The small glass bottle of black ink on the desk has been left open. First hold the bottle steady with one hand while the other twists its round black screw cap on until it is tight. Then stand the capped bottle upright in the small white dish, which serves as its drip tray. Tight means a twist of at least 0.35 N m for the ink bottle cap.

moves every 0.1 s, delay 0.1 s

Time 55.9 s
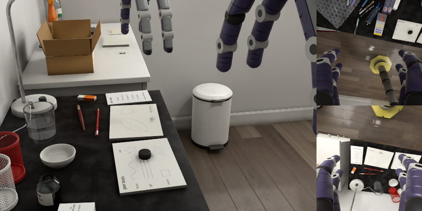C525 R490568515500600500534500406202t529383735i529616735m471616735r471384735e534464623 L546549372500600500466500594202t529617735i529383734m471383734r471617734e652485326

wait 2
R499499502
R498498504
R497498507500499501500
R496497510
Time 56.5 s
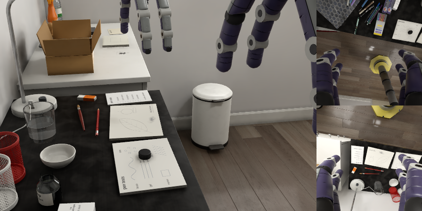C525 R489568517500600500534500406202t529383735i529616735m471616735r471384735e534464624 L546549372500600500466500594202t529617735i529383734m471383734r471617734e652485326

R495496513499499502500
R494494516499499502500e509498516
R494494519499498502500e510498516
R494494520499498502500e510500518
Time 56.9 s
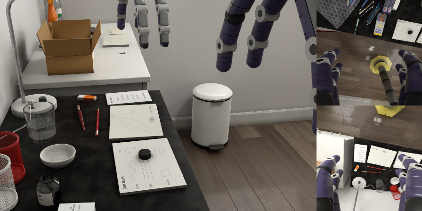C525 R487566523497600498536500407202t529383735i529616735m471616735r471384735e537464629 L546549372500600500466500594202t529617735i529383734m471383734r471617734e652485326

R494494522500498502500e510501520
R494493525500498502500e511501521
R494493527499498503500e513502523
R494494527499497503500e514503524
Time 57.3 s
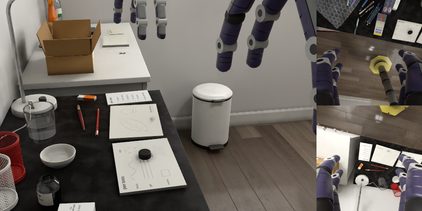C525 R484563533494600496540499408202t529383735i529616735m471616735r471384735e542464639 L546549372500600500466500594202t529617735i529383734m471383734r471617734e652485326

R494495528500496503500e515504524
R495495529500497502500e515506524
R497496529499497502500e516509526
R498497528499496503500e516511527
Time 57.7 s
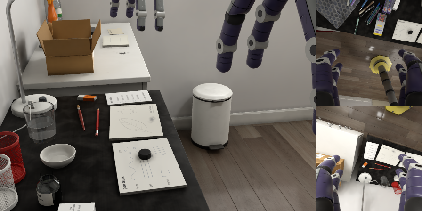C525 R481561546490599493545498411202t529383735i529616735m471616735r471384735e548468651 L546549372500600500466500594202t529617735i529383734m471383734r471617734e652485326

R499499528499495503500e517513528
R500500526498495503500e517514526
R500502525498494503500e517517526
R501503522499494503500e515519524
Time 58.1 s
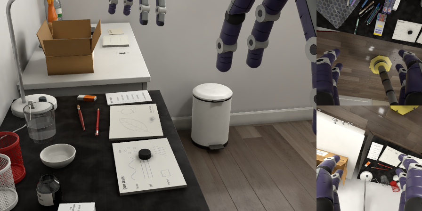C525 R480560557486598488553497415202t529383735i529616735m471616735r471384735e556475665 L546549372500600500466500594202t529617735i529383734m471383734r471617734e652485325

R503505520499494503500e514521522
R504507517498493503500e514522521
R504508514497492503500e513525520
R505508511497492503500e511527518
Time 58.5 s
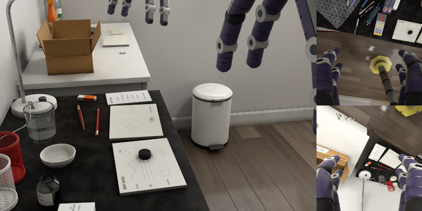C525 R481562566482597482563497422202t529383735i529616735m471616735r471384735e563486676 L546549372500600500466500594202t529617735i529383734m471383734r471617734e652485326

R505509507498492503500e509529516
R506510503497492503500e508529513
R507510500497492503500e507531512
R507509496497491503500e505531510
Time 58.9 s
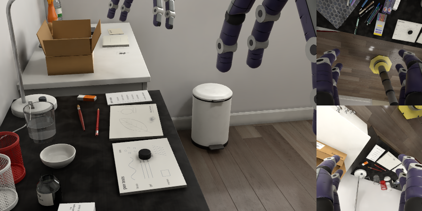C525 R484567568480594473574496433202t529383735i529616735m471616735r471384735e568504686 L546549372500600500466500594202t529617735i529383734m471383734r471617734e652485326

R506509493497490504500e504531508
R507509490496490504500e503530505
R507508487496490504500e501530503
R507508485496490504500
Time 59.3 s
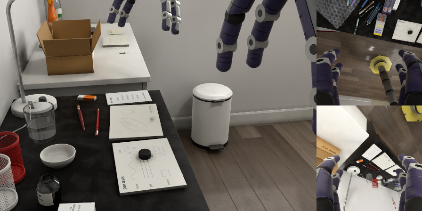C525 R487570564479591465583498444202t529383735i529616735m471616735r471384735e569515688 L546549372500600500466500594202t529617735i529383734m471383734r471617734e652485326

R508507482497490504500
R507506481497490505500e497526498
R507502480497490505500e494534495
R507503478496490504500e492537493
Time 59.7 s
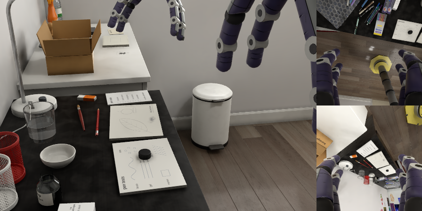C525 R490572556479588458591502459202t529383735i529616735m471616735r471384735e569527688 L546549372500600500466500594202t529617735i529383734m471383734r471617734e652485326

R506503480496491504500e494527493
R508501478496491504500e495527494
R507499480497492505500e494524492
R506499481497493504500e493522491
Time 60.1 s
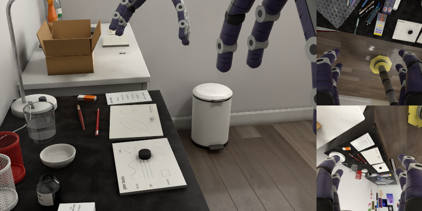C525 R494573546479584450596507472202t529383735i529616735m471616735r471384735e566540685 L546549372500600500466500594202t529617735i529383734m471383734r471617734e652485326

R506499481497494504500e494517492
R506499483498494504500e495515494
R505498485498494503500
R504498487498495502500
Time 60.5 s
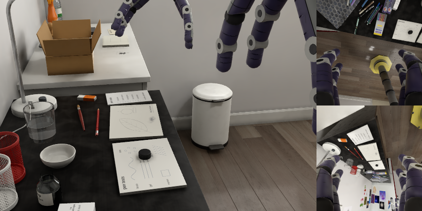C525 R496572538479582446597513481202t529383735i529616735m471616735r471384735e563548682 L546549372500600500466500594202t529617735i529383734m471383734r471617734e652485326

R504499488498496502500
R504499491498496502500
R502499494
R501499496499499501500
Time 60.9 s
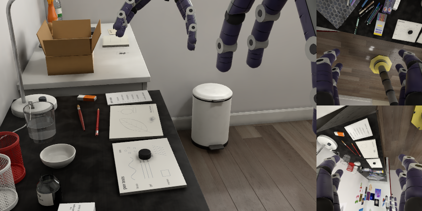C525 R498572534480580443598516487202t529383735i529616735m471616735r471384735e561552679 L546549372500600500466500594202t529617735i529383734m471383734r471617734e652485326

hold
hold
R500500500
hold
hold
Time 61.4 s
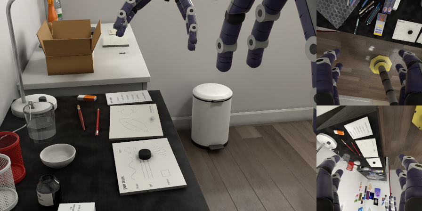C525 R498572533480579443598516488202t529383735i529616735m471616735r471384735e561553679 L546549372500600500466500594202t529617735i529383734m471383734r471617734e652485326

R499499494501497500500t500512500i500488500m500488500r500512500 L498503502500501503500t500488500i500512500m500512500r500488500
R498499487502494499500e480518479 L496507504500502506500
R497500481503492499500t500510500i500489500m500489500r500511500e470530463 L495511505501503508500t500490500i500511500m500511500r500489500
R496500476504490499500t500506499i500490499m500490499r500510499e465530456 L494512506502504510500t500494500i500511500m500511500r500489500
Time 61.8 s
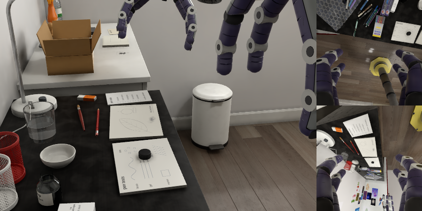C525 R498571529484580443599516494184t529395735i529605735m471605735r471395735e557556675 L544551373494600500468499595185t529605735i529395735m471395735r471605735e653486324

R496500473504489499500t500505500i500489500m500489500r500511500 L493513506502505512500t500495500i500511500m500511500r500489500
R496499470505488500500t500506500i500489500m500489500r500511500 L492515507502505514500t500494500i500511500m500511500r500489500
R496499465506485500500t500508500i500488500m500488500r500512500 L490518510502506516500t500493500i500511500m500511500r500489500
R495498462507484501500t500508500i500489500m500489500r500511500 L488520510503507517500t500492500i500511500m500511500r500489500
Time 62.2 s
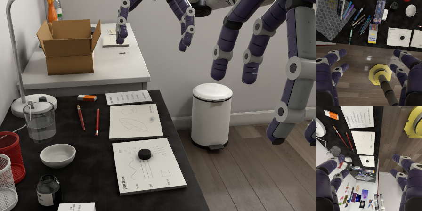C525 R497571517495584445598515514164t529403735i529592735m471592735r471408735e543566656 L540557377477597501476493597164t529598735i529408735m471408735r471592735e660491319

R494498457507482501500t500508500i500489500m500489500r500511500 L486524511503508520500t500492500i500511500m500511500r500489500
R494498449508479502500t500508500i500488500m500488500r500512500 L484528514504510525500t500492500i500511500m500511500r500489500
R494498442509476503500t500509500i500488500m500488500r500512500 L480532516504511528500t500491500i500511500m500511500r500489500
R493499441509476504500t500509500i500488500m500488500r500512500 L479533515505511529500t500491500i500512500m500512500r500488500
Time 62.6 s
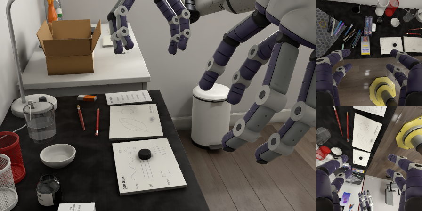C525 R495571497510589455588513545137t529414735i529577735m471577735r471423735e526567626 L531568383449586508492487599139t529587735i529422735m471422735r471578735e669503311

R493499443509476506500t500510500i500488500m500488500r500512500 L479532518505512529500t500491500i500512500m500512500r500488500e533554481
R492500445508477507500t500510500i500488500m500488500r500512500e489487458 L479531517504512529500t500491500i500512500m500512500r500488500e528554486
R491501450506479507500t500510500i500488500m500488500r500512500e488480435 L480529515504511527500t500490500i500512500m500512500r500488500e523552491
R490501459505482507500t500510500i500488500m500488500r500512500e492480445 L483526515504509523500t500490500i500512500m500512500r500488500e517552494
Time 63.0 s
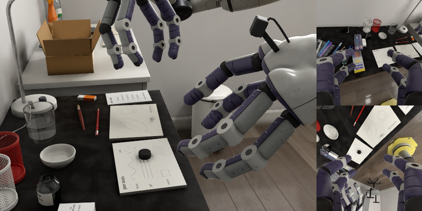C525 R493571474519594472564510576110t529427735i529562735m471562735r471438735e515557593 L519580390423561521514485598112t529575735i529437735m471437735r471563735e678522305

R491502463504485507500t500511500i500488500m500488500r500512500e493472464 L485522510504507520500t500489500i500512500m500512500r500488500
R492502469503487507500t500512500i500488500m500488500r500512500e494466476 L486519511503507519500t500489500i500505500m500505500r500495500
R491502472502487507500t500512500i500488500m500488500r500512500e496468480 L486518510502507518500t500488500i500505500m500505500r500495500
R489503472501487507500t500512500i500495500m500495500r500505500e498471483 L485519508502506517500t500488500
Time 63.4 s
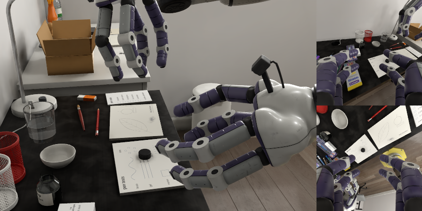C525 R489572459519597484542507591081t529441735i529547735m471547735r471453735e512545572 L511588396413538532529488595087t529560735i529448735m471448735r471552735e682542304

R489503474500488506500t500512500i500495500m500495500r500505500e499473482 L486519509503505517500t500498499i500505499m500505499r500495499
R488503474500488506500t500512500i500496500m500496500r500504500e500471480 L486517509503505516500t500497500i500502500m500502500r500499500
R486505471500486507500t500501499i500497499m500496499r500503499e502470478 L486518508502505515500t500494499i500507499m500507499r500493499
R484507469500484507500t500507498i500486497m500486497r500514497e504469474 L486517508502504515500t500485498i500516497m500516497r500483497
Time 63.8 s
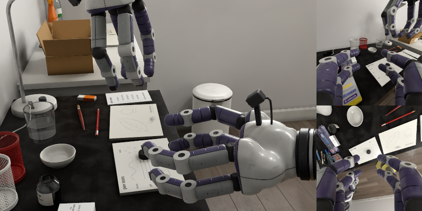C525 R484574447515598491520506598058t529456735i529540735m471540735r471460735e512531561 L504594401411517541541493591075t529553735i529452734m471452734r471548734e683566310

R480508467500482508500t500503499i500497499m500497499r500503499e507473469 L487515508502503514500t500498500i500498500m500498500r500501500
R473512462500479510500t500512498i500488497m500488497r500512497e511483460 L490514505502502511500r500507501
R469513460499477511500t500500502i500506502m500506502r500494502 L493507502501500507500
R468515460498475512500t500500502i500506502r500494502
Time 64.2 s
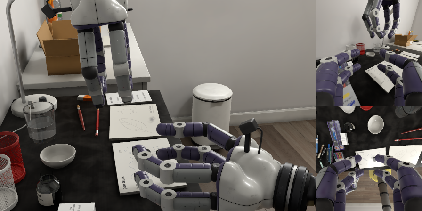C525 R474578432508600496488505599041t529464733i529531732m471530732r471469732e516520543 L499599404412501547547500588069t529548734i529453734m471453734r471546734e682586319

R468520462498476513500
R465525463497476514500
R467526467496477513500
R470527474496479512500
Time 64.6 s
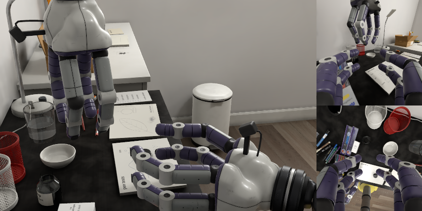C525 R460587416498600495451503587051t529461735i529538735m471538735r471462735e526518520 L499600404411500546546500589072t529549735i529451734m471451734r471548734e683590322

R475525480496484511500
R482519488497490508500
R489511493497495506500
hold
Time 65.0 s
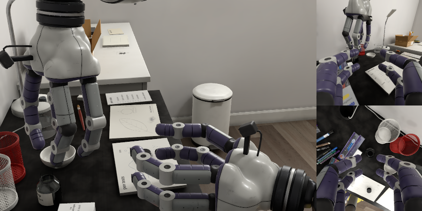C525 R451596408490599490433501574051t529461735i529538735m471538735r471462735e531522510 L499600404411500546546500589072t529549735i529451734m471451734r471548734e683591322

hold
R499501500499500501500
hold
hold
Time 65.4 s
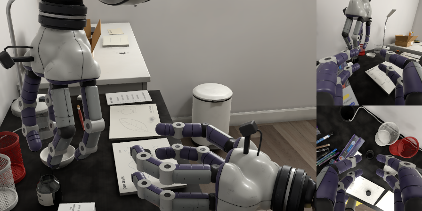C525 R450597408487599488432500573051t529461735i529538735m471538735r471462735e529523513 L499600404411500546546500589072t529549735i529451734m471451734r471548734e683590322

hold
R499506501
R498512501
R498521501 L500501500
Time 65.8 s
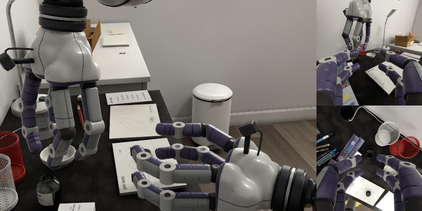C525 R450599408487599488432500574051t529461735i529538735m471538735r471462735e529523514 L499600404411500546546500589072t529549735i529451734m471451734r471548734e683590322

R498527501t500505500i500496500m500496500r500505500
R499524501t500507498i500492498m500491498r500508498
R500516500t500504500i500496500m500496500r500504500
R501509500t500507498i500491498m500491498r500509498
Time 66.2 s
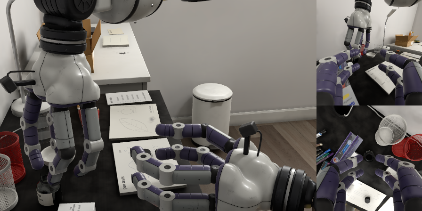C525 R449609408488599488432500574041t529467734i529533734m471533734r471467734e529529514 L499600404411500546546500589072t529549735i529451734m471451734r471548734e683591322

R500505500t500499501i500501501m500502501r500499501
R499502500
R500501500
hold
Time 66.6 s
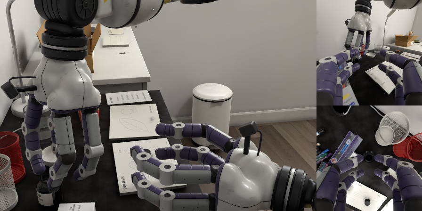C525 R449611408487598488432500574040t529467735i529533734m471533735r471468734e529530514 L499600404411500546546500589072t529549735i529451734m471451734r471548734e683590322

Rt500507500i500494500m500494500r500506500
Rt500513500i500488500m500488500r500512500
Rt500513500i500488500m500488500r500512500
Ri500488500m500487500r500512500
Rt500504498i500494498m500495498r500504498
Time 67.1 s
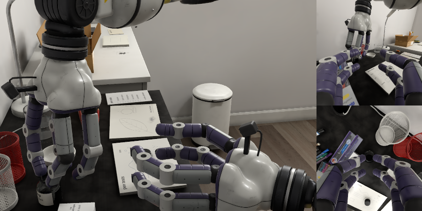C525 R450611408487598488432500574022t529477735i529525735m471524735r471477735e529530514 L499600404411500546546500589072t529549735i529451734m471451734r471548734e683590322

Rt500513494i500482492m500486493r500514493
Rt500522490i500471486m500477488r500523488
Rt500523489i500468484m500477488r500524488
Rt500525489i500466484m500480490r500520490
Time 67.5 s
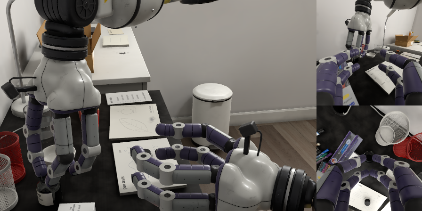C525 R449611408487598488432500574019t529478735i529523734m471511730r471490729e529530514 L499600404411500546546500589072t529549735i529451734m471451734r471548734e683590322

Rr500520491
Ri500467485m500480491
Rt500519492i500473489m500487495r500513495
Rt500514495i500481493m500494498r500505498
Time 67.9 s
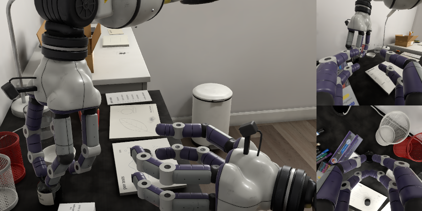C525 R450611408488599488432500574018t529479734i529522734m471510729r471491729e529530514 L499600404411500546546500589072t529549735i529451734m471451734r471548734e683590322

R500499500t500512496i500484494m500497499r500502499
R500497500i500484494r500503499
R500495501
R501489501
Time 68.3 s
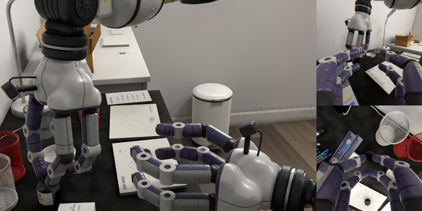C525 R450611408488599488432500574019t529478735i529523735m471511730r471489730e529530514 L499600404411500546546500589072t529549735i529451734m471451734r471548734e683590322

R503482502
R507470503t500515494i500480492m500493497r500507497
R511461505500499499500t500517493i500477491m500490496r500510496
R515459508500494499500t500519492i500474489m500487494r500513494
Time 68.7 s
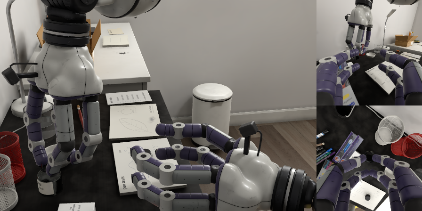C525 R451603409487598488432500574019t529478735i529523735m471511730r471489730e526526518 L499600404411500546546500589072t529549735i529451734m471451734r471548734e683590322

R519464510500488499500t500522491i500471487m500484492r500516492
R524472512501485499500t500524490i500468486m500481491r500519491
R528477512501483498500t500524489i500466484m500480490r500520490
R532483512501481497500
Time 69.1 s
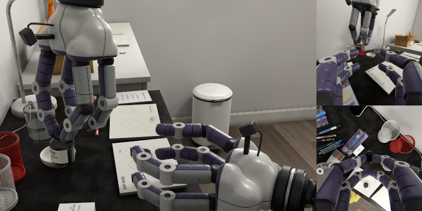C525 R459587413487598486422499563018t529479735i529523734m471510730r471490730e520520530 L499600404411500546546500589072t529549735i529451734m471451734r471548734e683590322

R532488511500481497500
R534492508500482497500
R534494504501482497500
R534495499501482497500
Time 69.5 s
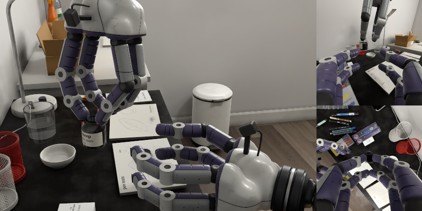C525 R474581418491598483408498539018t529480734i529523734m471510730r471490730e516519543 L499600404411501546546500589072t529549735i529451734m471451734r471548734e683590322

R533496495501483497500
R532497491501483497500
R531498487501483498500
R523500489501487498500
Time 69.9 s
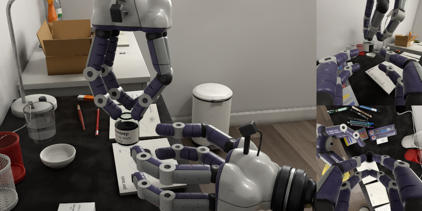C525 R489579416497598482401499513018t529480734i529523734m471510730r471490730e515520544 L499600404411500546546500589072t529549735i529451734m471451734r471548734e683590322

R513501493501493498500 Lt500495500i500505500m500505500r500495500
R507500496500496499500
R504500497500497499500 Lt500495500
R502500498 Li500504499m500504499r500496499
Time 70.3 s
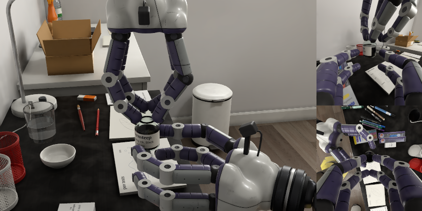C525 R496579413500599483400500499018t529480734i529523734m471510730r471490730e516520541 L499600404411500546546500589065t529545734i529455734m471455734r471545734e683591322

Lt500493498i500511498m500511498r500489498
Lt500498500i500503500m500503500r500497500
Lt500496500i500502501m500502501r500497501
R500499500 Lt500491501i500509501m500509501r500491501
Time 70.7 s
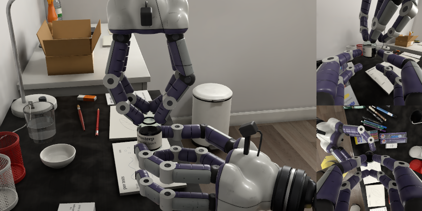C525 R497579412501599483400501497018t529480734i529523734m471510730r471490730e517520540 L499600404411500546546500589051t529539733i529463733m471463733r471537733e683590322

Lt500489501
Lt500489500i500511500m500511500r500489500
Lt500502499i500498499m500511500r500489500
Lt500493497i500510496m500504498r500496498
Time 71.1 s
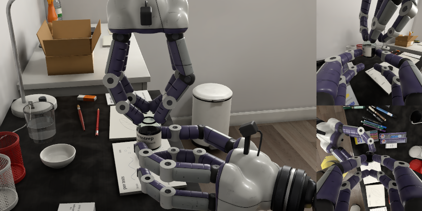C525 R496579412501599483400500498018t529480734i529523734m471510730r471490730e517520540 L499600404411500546546500589043t529533736i529465736m471471734r471528734e683591322

Lt500484494i500523492m500514493r500486493
Lt500475492i500534488m500523489r500477489
Lt500474491i500536487m500523490r500477490
Li500537486m500514494r500486494
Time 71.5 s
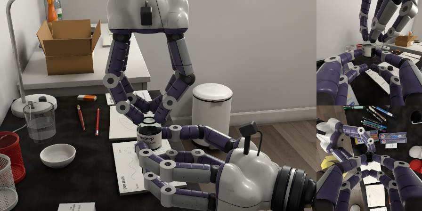C525 R497579412501599483400500498018t530480734i529523734m471510730r471490730e517520540 L499600404411500546546500589041t529533735i529466734m471488728r471512728e683591322

hold
hold
R500500500t500512495i500482493m500490495r500510495
Rt500499500i500499500m500499500r500501500
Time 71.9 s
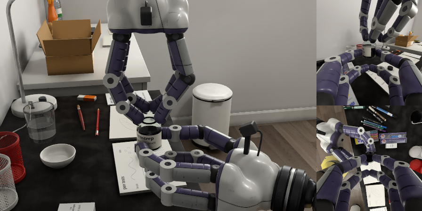C525 R497579412501599483400500498018t530479734i529523734m471510730r471490730e517520540 L499600404411500546546500589041t529532735i529466734m471490727r471510727e683591322

Rt500498500i500502500m500502500r500498500
Rt500496500i500504500m500504500r500496500
Rt500491499i500510499m500513501r500487501
Rt500491500i500510500m500515503r500485503
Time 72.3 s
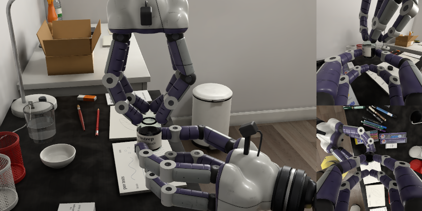C525 R497579412501599483400500497024t530476735i529526735m471513730r471488730e517520540 L499600404411500546546500589041t529532735i529466734m471490727r471510727e683591322

Rt500495500i500504500m500514503r500486503
Rm500509502r500491502
R500497500t500497500i500501500m500508502r500492502
R499492500500498500500
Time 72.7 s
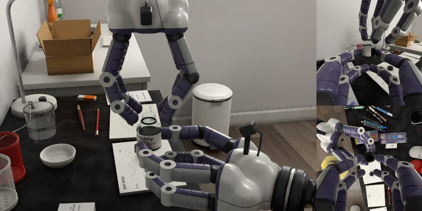C525 R497579412501599483400500497039t530468735i529533734m471529733r471472733e517520540 L499600404411500546546500589041t529532735i529466734m471490727r471510727e683590322

R498484503501494500500m500504501r500496501
R496476508502491500500
R494476520502487501500
R491484537503484501500
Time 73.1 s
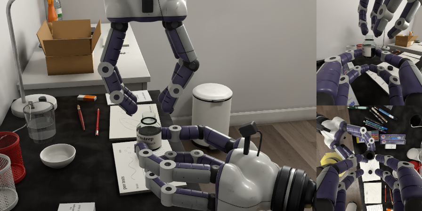C525 R496572414502599484401501489044t530465735i529535735m471534735r471466734e517516539 L499600404411500546546500589041t529532735i529466734m471490727r471510727e683590322

R489495548503483500500
R489503550503483500500
R490513546504483500500
R491526540505482500500
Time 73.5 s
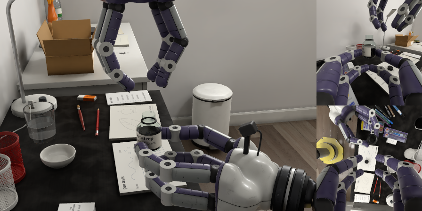C525 R491569435503599489408498461044t530465735i529535735m471534735r471466734e512516558 L499600404411501546546500589041t529532735i529466734m471490727r471510727e683590322

R492539530505482500500
R493548520504482500500
R495550511504483501500
R497552505504483502500
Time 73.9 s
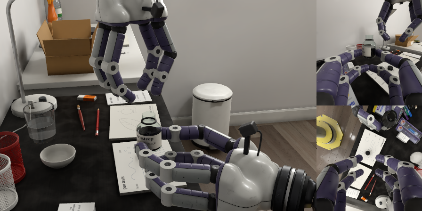C525 R487583446504600494421499439044t530465735i529535735m471534735r471466734e511523564 L499600404411501546546500589041t529532735i529466734m471490727r471510727e683590322

R498552500503483502500
R498550498502484502500
R498542497501486503500
R499529498501490503500
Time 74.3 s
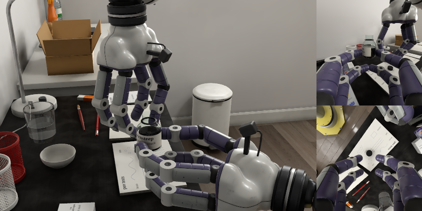C525 R486609447503600500442501419044t530465735i529535735m471534735r471466734e512534562 L499600404411500546546500589041t529532735i529466734m471490727r471510727e683591322

R500518498500494502500
R500510499500497501500
R500505500
hold
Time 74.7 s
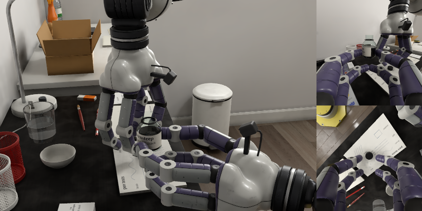C525 R486616447501600501449501414044t530465735i529535735m471534735r471466734e512536561 L499600404411500546546500589041t529532735i529466734m471490727r471510727e683590322

hold
hold
hold
R500501500t500502499i500497499m500497499r500503499
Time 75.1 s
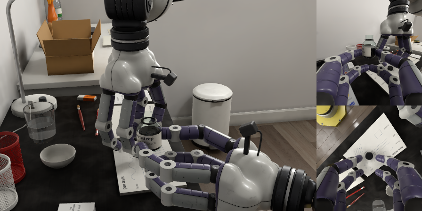C525 R485616447500600500449501414044t530465735i529535735m471534735r471466734e512536561 L499600404411500546546500589041t529532735i529466734m471490727r471510727e683590322

R500502500t500505499i500493498m500493498r500507498
R500504500t500501500i500498500m500498500r500502500
R500505500t500503499i500496499m500496499r500504499
R500505500t500499501i500503501m500503501r500497501
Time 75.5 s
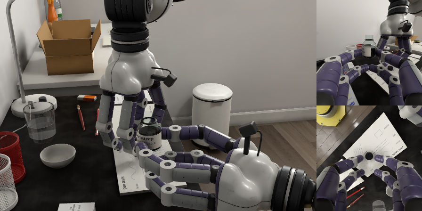C525 R485617447500600500449501414036t530469734i529530733m471530733r471470733e512537561 L499600404411500546546500589041t529532735i529466734m471490727r471510727e683590322

R500505500i500502501
R500505500
R500505500
R500505500499500501500
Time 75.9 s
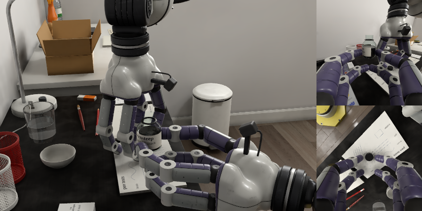C525 R486619447501600500449501414039t530468735i529532734m471532734r471468734e512538561 L499600404411500546546500589041t529532735i529466734m471490727r471510727e683590322

R500505500
R500505501
R500500500
hold
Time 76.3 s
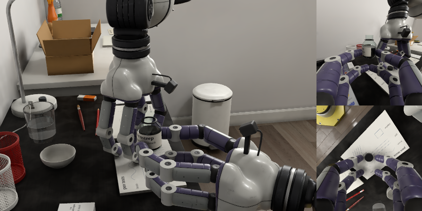C525 R485621447500600500449500414039t530468734i529533734m471533734r471468734e512539562 L499600404411500546546500589041t529532735i529466734m471490727r471510727e683590322

hold
hold
hold
L500500500
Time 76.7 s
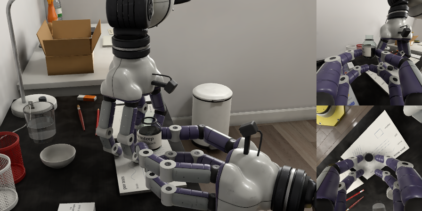C525 R485621447500600500449500414039t530468735i529533734m471533734r471468734e512539562 L499600404411500546546500589041t529532735i529466734m471490727r471510727e683590322

hold
R500502501
Rt500511500i500489500m500490500r500510500
Rt500512500i500488500m500489500r500511500
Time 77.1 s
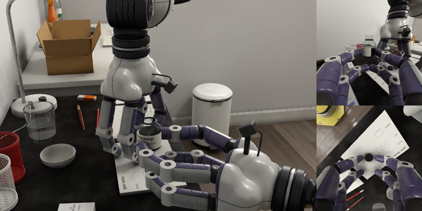C525 R485621447500600500449500414039t530468735i529533734m471533734r471468734e512539562 L499600404411500546546500589041t529532735i529466734m471490727r471510727e683591322

R500502500t500513500i500488500m500488500r500511500
Rt500502499i500498499m500499500r500501500
Rt500504498i500494497m500499499r500501499
Rt500507496i500489495m500496497r500504497
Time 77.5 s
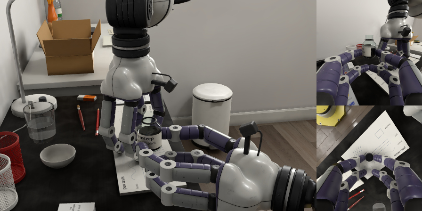C525 R486620447500600499449500414026t530475736i529527736m471521734r471478734e512538562 L499600404411500546546500589041t529532735i529466734m471490727r471510727e683591322

Rt500508497i500488496m500494497r500506497
hold
hold
R500500500
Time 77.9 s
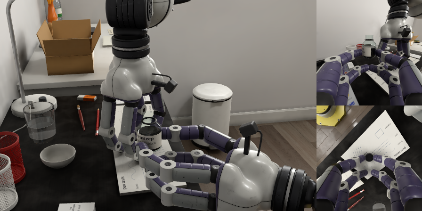C525 R486621447500600500449500414025t530475735i529526735m471517732r471483731e512539562 L499600404411500546546500589041t529532735i529466734m471490727r471510727e683591322

R500498500
R500491500
R500482500
R500469499
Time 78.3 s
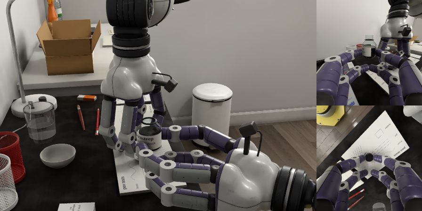C525 R486618447500600500449499414025t530475735i529526735m471517731r471483731e512537562 L499600404411500546546500589041t529532735i529466734m471490727r471510727e683590322

R500459499
R500453500
R500451499
R500451496
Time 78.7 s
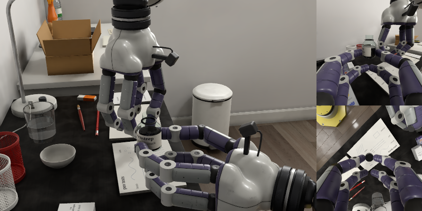C525 R486602447499600499449499414025t530475735i529526735m471517731r471483731e511530562 L499600404411500546546500589041t529532735i529466734m471490727r471510727e683590322

R501451490
R502454482
R504458474
R504468465
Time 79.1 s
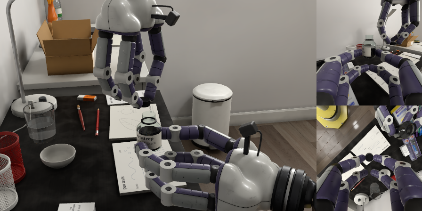C525 R486579441500600499449499414025t530475735i529526735m471517731r471483731e513516553 L499600404411500546546500589041t529532735i529466734m471490727r471510727e683591322

R505476458
R506486453501500501500
R506493452
R506499457
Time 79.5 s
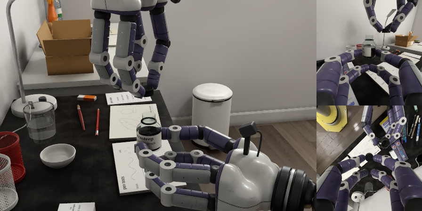C525 R488569425502600500449501414025t530475735i529526735m471517731r471483731e519511536 L499600404411500546546500589041t529532735i529466734m471490727r471510727e683591322

R504502463
R502502475
R502501485
R500500493
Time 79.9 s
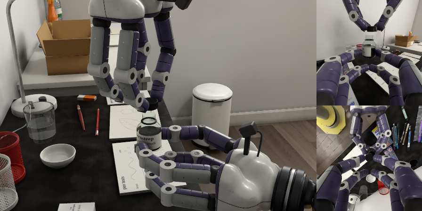C525 R491570410502600501449502414025t530475735i529526735m471517731r471483731e528509518 L499600404411500546546500589041t529532735i529466734m471490727r471510727e683591322

hold
hold
hold
hold
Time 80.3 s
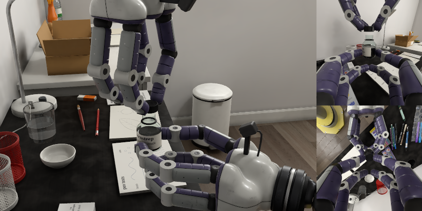C525 R491570408500600500449500414025t530475735i529526735m471517731r471483731e528509517 L499600404411500546546500589041t529532735i529466734m471490727r471510727e683591322

R500502501
R499503501
R498504501
R499504501
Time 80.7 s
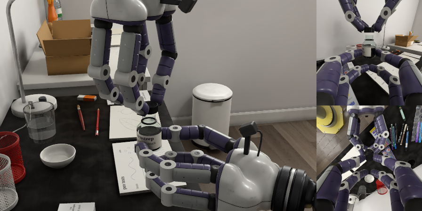C525 R490570408500600500449500414025t530475735i529526735m471517731r471483731e527509518 L499600404411500546546500589041t529532735i529466734m471490727r471510727e683590322

R500505501
R500505501
R500505500
R500505500
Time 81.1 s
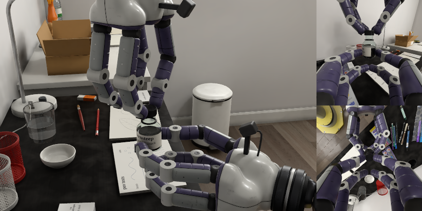C525 R490572409500600500449500414025t530475735i529526735m471517731r471483731e527510519 L499600404411500546546500589041t529532735i529466734m471490727r471510727e683590322

R501505500
R501505500
R500505500
R500505500
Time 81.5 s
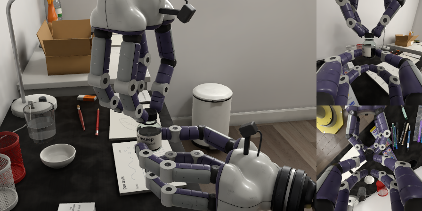C525 R490574409500600500449500414025t530475735i529526735m471517731r471483731e527511519 L499600404411501546546500589041t529532735i529466734m471490727r471510727e683591322

R500499500 L500500500
hold
hold
hold
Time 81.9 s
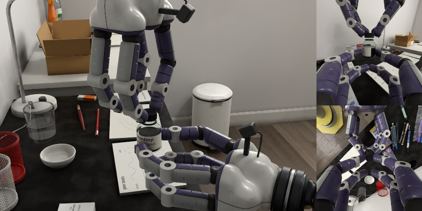C525 R490574409500600500449500414025t530475735i529526735m471517731r471483731e527511519 L499600404411500546546500589041t529532735i529466734m471490727r471510727e683591322

L500500500
hold
R500500501500502500500
R501501503500510500500
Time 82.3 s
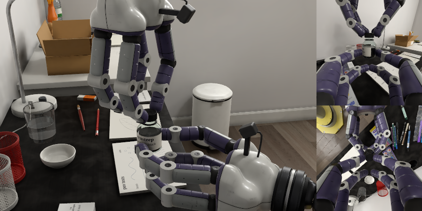C525 R490574409500600500449500414025t530475735i529526735m471517731r471483731e527511519 L499600404411500546546500589041t529532735i529466734m471490727r471510727e683591322

R503501504500520500500
R506500506500531500500
R508500506500538500500
R509500506500542499500
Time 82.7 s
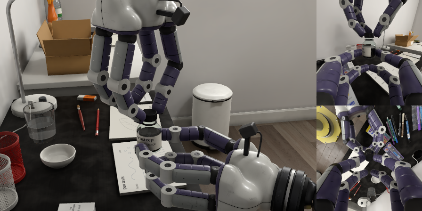C525 R492574410499600500426499432025t529475735i529526735m471517731r471483731e525512522 L499600404411500546546500589041t529532735i529466734m471490727r471510727e683591322

R510501504500542499500
R510501503500542499500
R510500501500541499500
R510500499500541499500
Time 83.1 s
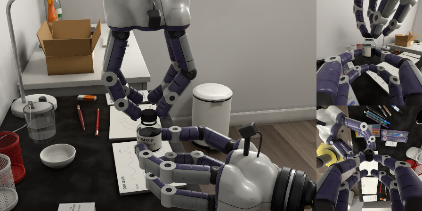C525 R496575412499600500400499493025t529475735i529526735m471517731r471483731e523512525 L499601404411500546546500589041t529532735i529466734m471490727r471510727e683591322

R511500497500542499500
R510500495500544499500
R509500493500543499500
R508500492500543499500
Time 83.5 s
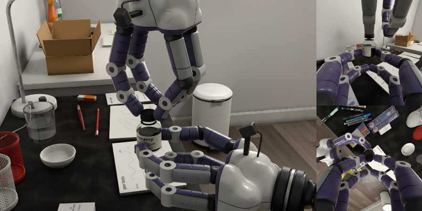C525 R501575411499600500422499563025t529475735i529526735m471517731r471483731e524513524 L499600404411500546546500589041t529532735i529466734m471490727r471510727e683591322

R506501491500545500500
R504501489500545500500
R503500488500545500500
R501500488500546500500
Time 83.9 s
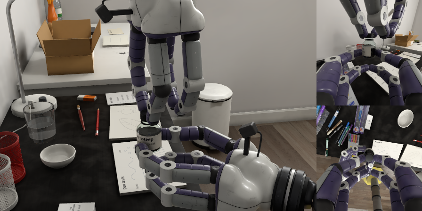C525 R503575407500600500473500596025t529475735i529526735m471517731r471483731e526512520 L499600404411500546546500589041t529532735i529466734m471490727r471510727e683591322

R499501489500546501500
R496501489500547501500e507503489
R494500489499547501500
R493500491499547501500
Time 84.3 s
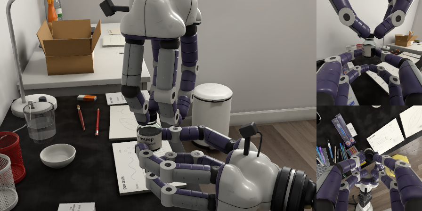C525 R503575402500600501545499589025t529475735i529526735m471517731r471483731e530512514 L499600404411500546546500589041t529532735i529466734m471490727r471510727e683591322

R492501493500546501500
R490501494500543501500
R491500496500534501500
R494499499499523501500t500506498i500491497
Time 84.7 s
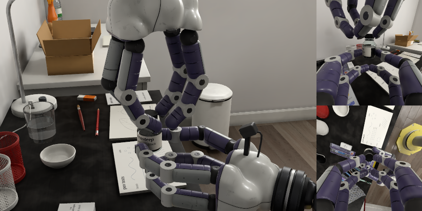C525 R499575398501600501593499538025t529475735i529526735m471517731r471483731e533512508 L499601404411500546546501589041t529532735i529466734m471490727r471510727e683591322

R497499500499512501500t500502499i500497499
Rt500499500i500501500m500501500r500499500
Rt500497500i500503500m500503500r500497500
Rt500496500i500505500m500506500r500494500
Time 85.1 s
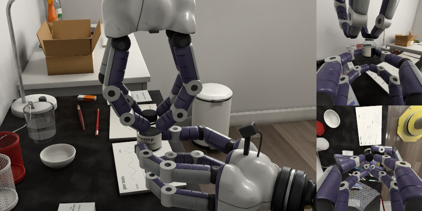C525 R498575398501600500599499516027t529474735i529527735m471517731r471483731e533512508 L499600404411500546546500589041t529532735i529466734m471490727r471510727e683590322

Rt500496500
Rt500498500i500502500m500505501r500495501
Rm500506502r500494502
R500501500i500499500m500506503r500494503
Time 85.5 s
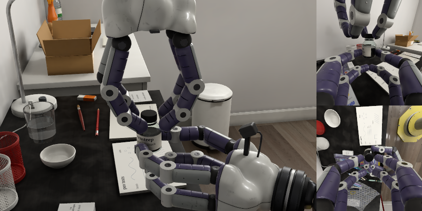C525 R498575398500600500599500516036t529469735i529531735m471523732r471477732e533512508 L499600404411500546546500589041t529532735i529466734m471490727r471510727e683590322

R500502500m500505502r500495502
R500504500m500503501r500497501
R500505501
R500505501
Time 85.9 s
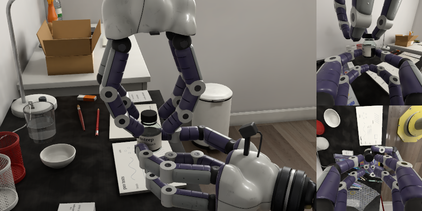C525 R498576398500600500599500517035t529470735i529530735m471529734r471471734e533512508 L499600404411500546546500589041t529532735i529466734m471490727r471510727e683590322

R500503500
hold
hold
R500500500
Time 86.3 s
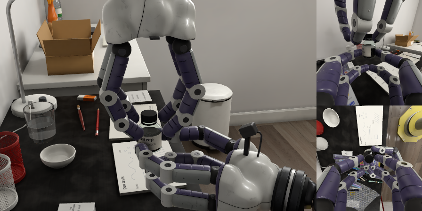C525 R498577398500600500599500517035t529470735i529530735m471529734r471471734e533513509 L499600404411500546546500589041t529532735i529466734m471490727r471510727e683590322

hold
Rm500501501
R500500499500500501500t500506500i500495500m500496501r500504501
Rt500513500i500488500m500488500r500511501
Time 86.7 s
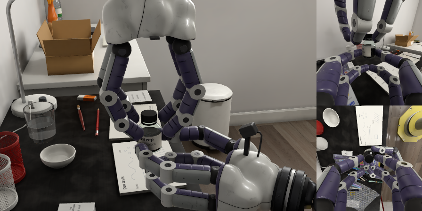C525 R498577398500600500599500517035t529470735i529530735m471529734r471471734e533513509 L499600404411500546546500589041t529532735i529466734m471490727r471510727e683590322

Rt500513500i500487500m500487500r500512500
Rt500503498i500495498m500496498r500504498
Rt500511493i500481491m500488493r500511493
Rt500519490i500470485m500479488r500521489
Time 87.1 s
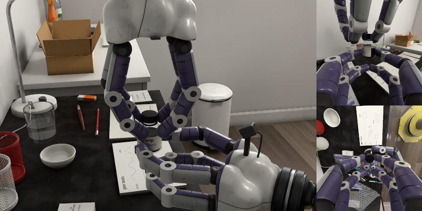C525 R497577398499600500599501517025t529476737i529527737m471518735r471481734e533513509 L499601404411500546546500589041t529532735i529466734m471490727r471510727e683591322

Rt500523489i500467484m500476488r500524488
R499500500500503500500t500525490i500466485m500481492r500519492
R498499500500508500500m500482492
R497499500500513500500t500524490
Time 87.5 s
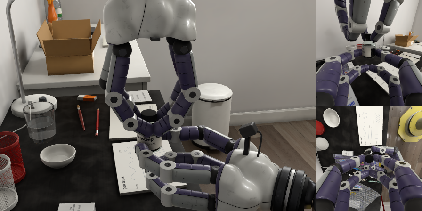C525 R497578398499600500599501515023t529476734i529525734m471509729r471490729e533513509 L499600404411500546546500589041t529532735i529466734m471490727r471510727e683590322

R496499500500517500500
R495500500500520500500
R494500500500521500500
R494499501500522500500
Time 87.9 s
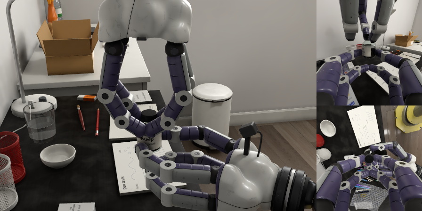C525 R495578398500600500599500485023t529476734i529525734m471509729r471490729e534513507 L499600404411500546546500589041t529532734i529466735m471490727r471510727e683590322

R495499502500521500500
R495499502500521500500 Li499539485
R495500503500522501500
R496500503500521501500
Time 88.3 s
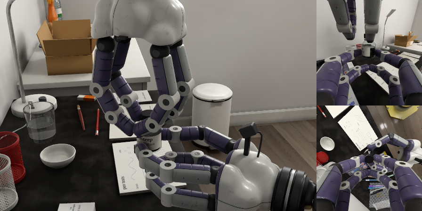C525 R493577398500600500589500454023t528476734i529525734m471509729r471490729e534513508 L499600404411500546546500589040t529530734i529464736m471490727r471510727e683590322

R496499503500520500500 Lt500479493i499541484
R497499502500516500500 Li499540484
R498500501500511500500 Li499541483
R499500501500506500500
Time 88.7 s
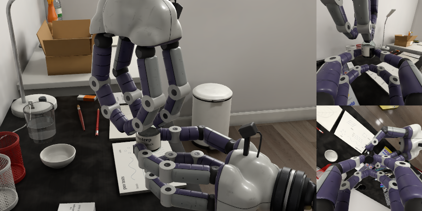C525 R492577400499600500575501434023t528476734i529525734m471509729r471490729e533513508 L499600404412500547547500588040t530529734i529464736m471490727r471510727e683589322

hold
hold
R498499501500508500500
R496499501500513500500
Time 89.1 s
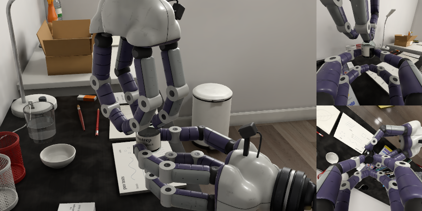C525 R491578400499600500572500431023t528476734i529525734m471509729r471490729e533513508 L499600404412500547547500588040t530529734i529464736m471490727r471510727e683589322

R497500501500510500500
R499500500t502524490i499466485
Ri499466485
Ri498466485
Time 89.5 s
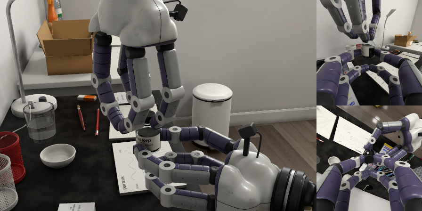C525 R490578400500600500563500422023t528476734i529525734m471509729r471490729e533513509 L499600404412501547547500588040t530529734i529463736m471490727r471510727e682589322

Ri498466485 Lt500485495i499532488m500509496r500491496
Ri498466485 Lt500495499i500511497m500503499r500497499
Ri498466485 Lt500501500i500499500m500499500r500501500
Ri498466485 Lt500503500i500497500m500497500r500503500
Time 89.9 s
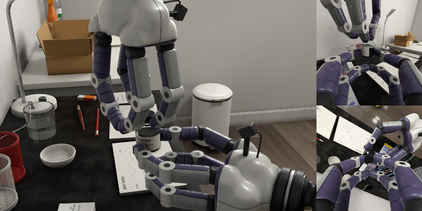C525 R490578400499600500563500422023t528476734i529525734m471509729r471490729e533513508 L499600404412500547547500588041t530529734i529463736m471489728r471510728e683589322

Ri498466485 Lt500505500i500496499m500495500r500505500
Ri498466485 Lt500516500i500488498m500477504r500524504
Ri498466485 Lt500513501i500492499m500474506r500526506
Ri498466485 Lt500507500i500498499m500478505r500522505
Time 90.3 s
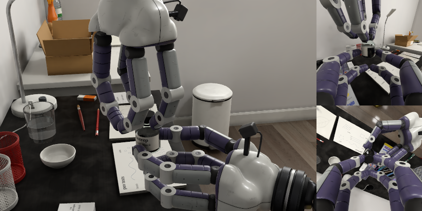C525 R490578400499600500562500422023t530476734i529525734m471509729r471490729e533513508 L499601404411501546546500589055t530537734i529457735m471481729r471519729e683590322

Ri498466485 Li500503500m500488503r500512503
Ri498466485 Lt500499500i500504500r500506501
Ri498466485 Lt500506501i500496500m500491501r500510501
R498499501500497500500i498466485 L503500498i500494499m500491500r500509500
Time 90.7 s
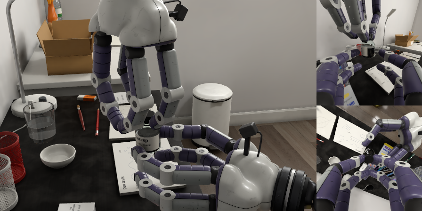C525 R490578400499600500562500422023t530476734i529525734m471509729r471490729e533513508 L499600404411500546546500589064t530544734i529455735m471458734r471542734e683590322

R494499502500493500500i498466485 L507500496i500494500m500493500
R489500505500488499500i498466485 L514499492t500502500r500503500
R485500508500482499500i498466485 L520499489i500499500
R481500510500476500500i498466485 L525501486
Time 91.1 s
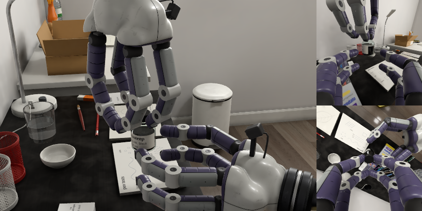C525 R488578401500600500571500429023t530476734i529525734m471509729r471490729e533513508 L502600402411500546546500589075t530550735i529449735m471450734r471550734e687590321

R479500512500473501500i498466485 L528501485e527490485
R479501513500473501500i498466485 L526500485e524487485
R479502515501472501500i498466485 L522500488e520488488
R478502516501472501500i498466485 L516500492
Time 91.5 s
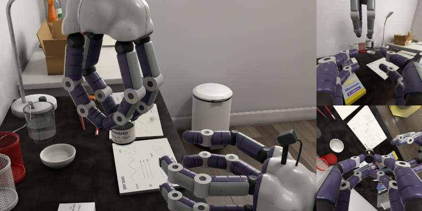C525 R479578406500600499593499462023t530476734i529525734m471509729r471490729e532512510 L514600396411501545545500589076t530551735i529449734m471450734r471550734e698587316

R479502517500472500500i498466485 L510501495
R479503518500472500500i498466485
R479503519501473501500i498466485 L500500500
R480503519501473501500i498466485
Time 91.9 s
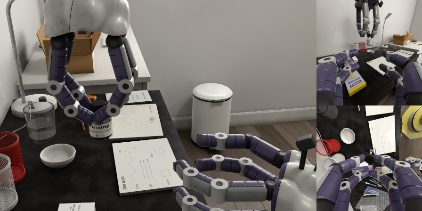C525 R469579414501600500600499507023t530476734i529525734m471509729r471490729e530513513 L519600394411500546546500589076t530551735i529449734m471450734r471550734e703585314

R480502520500472501500i498466485
R479503521500472501500i498466485
R478504522500472501500i498466485
R479507521500473500500i498466485
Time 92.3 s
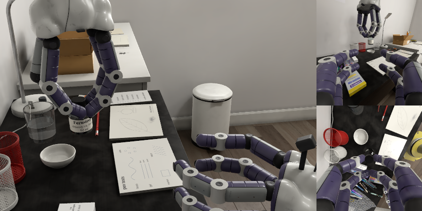C525 R460581422500600500587500549023t530476734i529525734m471509729r471490729e527513517 L519600393411500546546500589076t530551735i529449734m471450734r471550734e703585313

R480509521500473500500i498466485
R481514521500472501500i498466485
R482518520500472501500i498466485
R486524518501473501500i498466485
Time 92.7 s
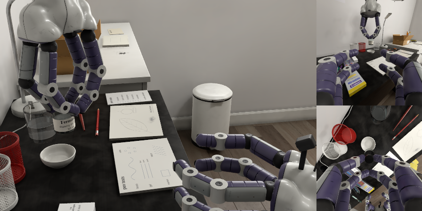C525 R451585432501600500558500582023t530476734i529525734m471509729r471490729e524515522 L519600393411500546546500589076t530551735i529449734m471450734r471550734e703585313

R490528515501473501500i498466485
R495525510500477501500i498466485
R498519506500483501500i498466485
R500511503500490501500i498466485
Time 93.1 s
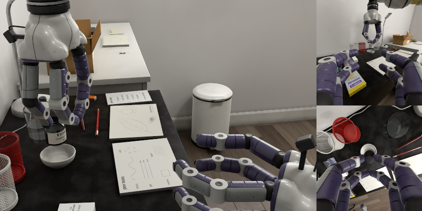C525 R446596438501600500520499598023t530476734i529525734m471509729r471490729e521521528 L519600393411500546546500589076t530551735i529449734m471450734r471550734e703585313

R500505501500495500500i499466485
Ri499466485
Ri499466485
Ri499466485
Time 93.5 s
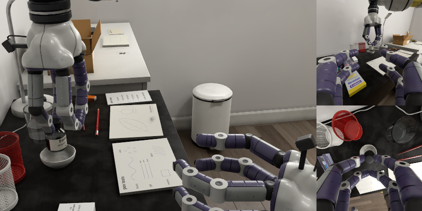C525 R446600439500600501510499600023t530476734i529525734m471509729r471490729e521523530 L519600393411500546546500589076t530551735i529449734m471450734r471550734e703585313

Ri499466485
R500500500i499466485
R500501500i499466485
R500503500i499466485
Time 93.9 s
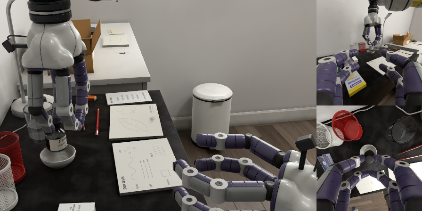C525 R446600439500600501510499599023t530476734i529525734m471509729r471490729e521523530 L519600393411500546546500589076t530551735i529449734m471450734r471550734e703585313

R500504499i499466485
R500505499
R500505499
R500505500
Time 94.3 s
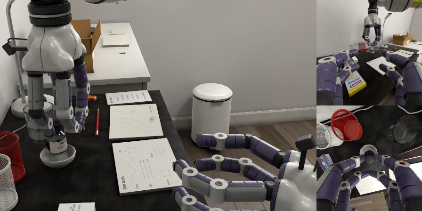C525 R446602439500600501510499599023t530476734i529525734m471509729r471490729e521524529 L519600393411500546546500589076t530551735i529449734m471450734r471550734e703585313

R500504500
R500504500
R500504499499500500500
R500505499
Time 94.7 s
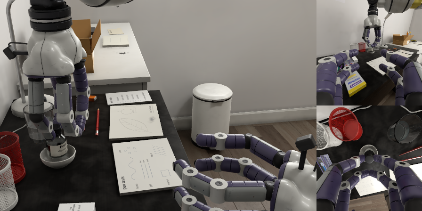C525 R446604439500600501510499599023t530476734i529525734m471509729r471490729e521525529 L519600393411500546546500589076t530551735i529449734m471450734r471550734e703585313

R500505500
R500504500
R500504500
R500504500
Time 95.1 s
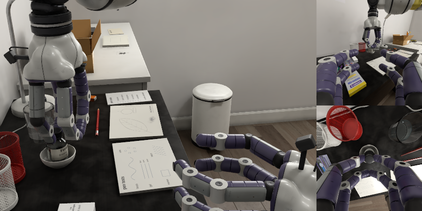C525 R446606439500600500510500599023t530476734i529525734m471509729r471490729e521526530 L519600393411500546546500589076t530551735i529449734m471450734r471550734e703585313

R500505499
R500505500
R500500500
hold
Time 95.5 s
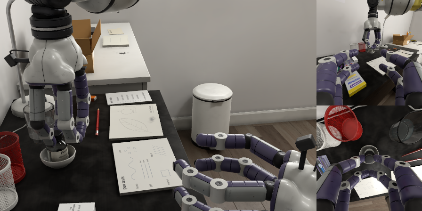C525 R446608439500600500510500599023t530476734i529525734m471509729r471490729e520527530 L519600393411500546546500589076t530551735i529449734m471450734r471550734e703585313

hold
hold
hold
hold
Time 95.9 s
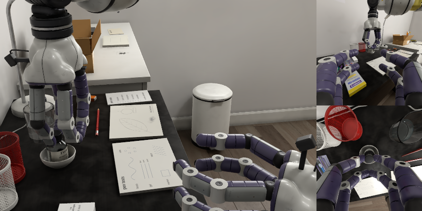C525 R446608438500600500510500599023t530476734i529525734m471509729r471490729e520527530 L519600393411500546546500589076t530551735i529449734m471450734r471550734e703585313

Rt500523491i499468486m500483492r500517492
Rt500511496i500484494m500492496r500508496
Rt500499500i500500501m500500501r500500501
Rt500498500i500502500m500502500r500498500
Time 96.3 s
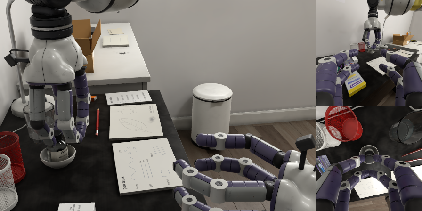C525 R446608438500600500510500599024t530476734i529525734m471510729r471490729e520527530 L519600393411500546546500589076t530551735i529449734m471450734r471550734e703585313

Rt500496500i500504500m500504500r500496500
Rt500493499i500507499m500513501r500488501
Rt500493499i500507499m500515503r500485503
Rt500497500i500502500m500514504r500486504
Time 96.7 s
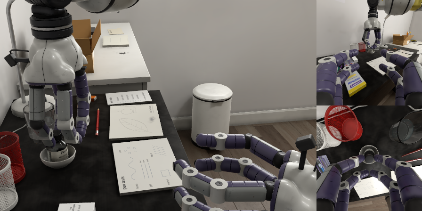C525 R446608438500600500510500599034t530471734i529530735m471515730r471484730e520527530 L519600393411500546546500589076t530551735i529449734m471450734r471550734e703585313

Rt500499501i500501501m500510503r500490503
R500497500t500497501i500502501m500509502r500491502
R500492500t500499500i500501500m500505501r500496501
R500483500t500494500i500506500m500508501r500492501
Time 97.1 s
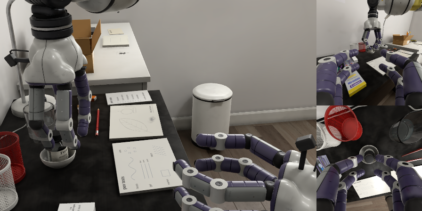C525 R446607438500600500510500599042t530466735i529534735m471531734r471469734e520527530 L519600393411500546546500589076t530551735i529449734m471450734r471550734e703585313

R501474500t500499500i500501500m500502500r500498500
R505465503t500491500i500510500m500510500r500490500
R511460508500500500500
R517461513r500493500
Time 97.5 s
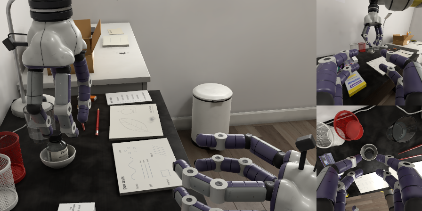C525 R447597439500600500510500599051t530461735i529538735m471538734r471462735e520521532 L519600393411500546546500589076t530551735i529449734m471450734r471550734e703585313

R525467518m500503500
R527473519
R524479518
R518485514
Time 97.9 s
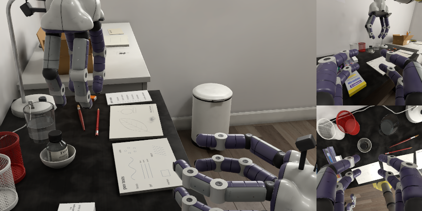C525 R457581446497600499510501599064t530456735i529545735m471545735r471456735e514515549 L519600393411500546546500589076t530551735i529449734m471450734r471550734e703585313

R511491509
R506496504
hold
hold
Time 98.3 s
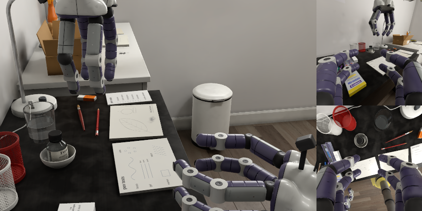C525 R462576450498600499510501599064t530456735i529545735m471545735r471455735e513514556 L519600393411500546546500589076t530551735i529449734m471450734r471550734e703585313

hold
R500500501
hold
hold
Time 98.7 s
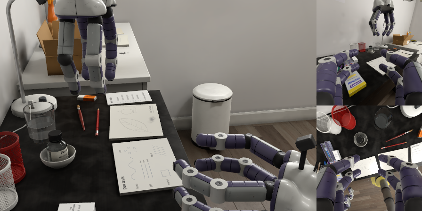C525 R463577450500600499510501599064t530456735i529545735m471545735r471455735e513514555 L519600393411500546546500589076t530551735i529449734m471450734r471550734e703585313

hold
hold
hold
hold
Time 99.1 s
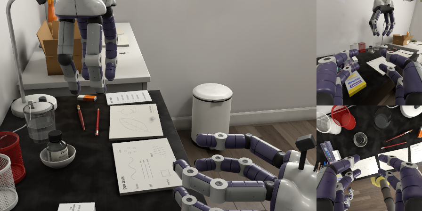C525 R462576450500600500510500599064t530456735i529545735m471545735r471455735e513514555 L519600393411500546546500589076t530551735i529449734m471450734r471550734e703585313

hold
hold
hold
hold
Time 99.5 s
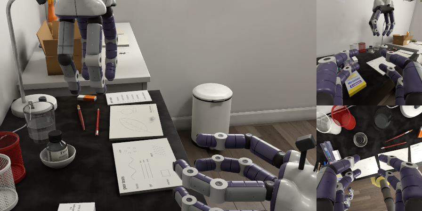C525 R462577450500600500510500599064t530456735i529545735m471545735r471455735e513514555 L519600393411500546546500589076t530551735i529449734m471450734r471550734e703585313

done
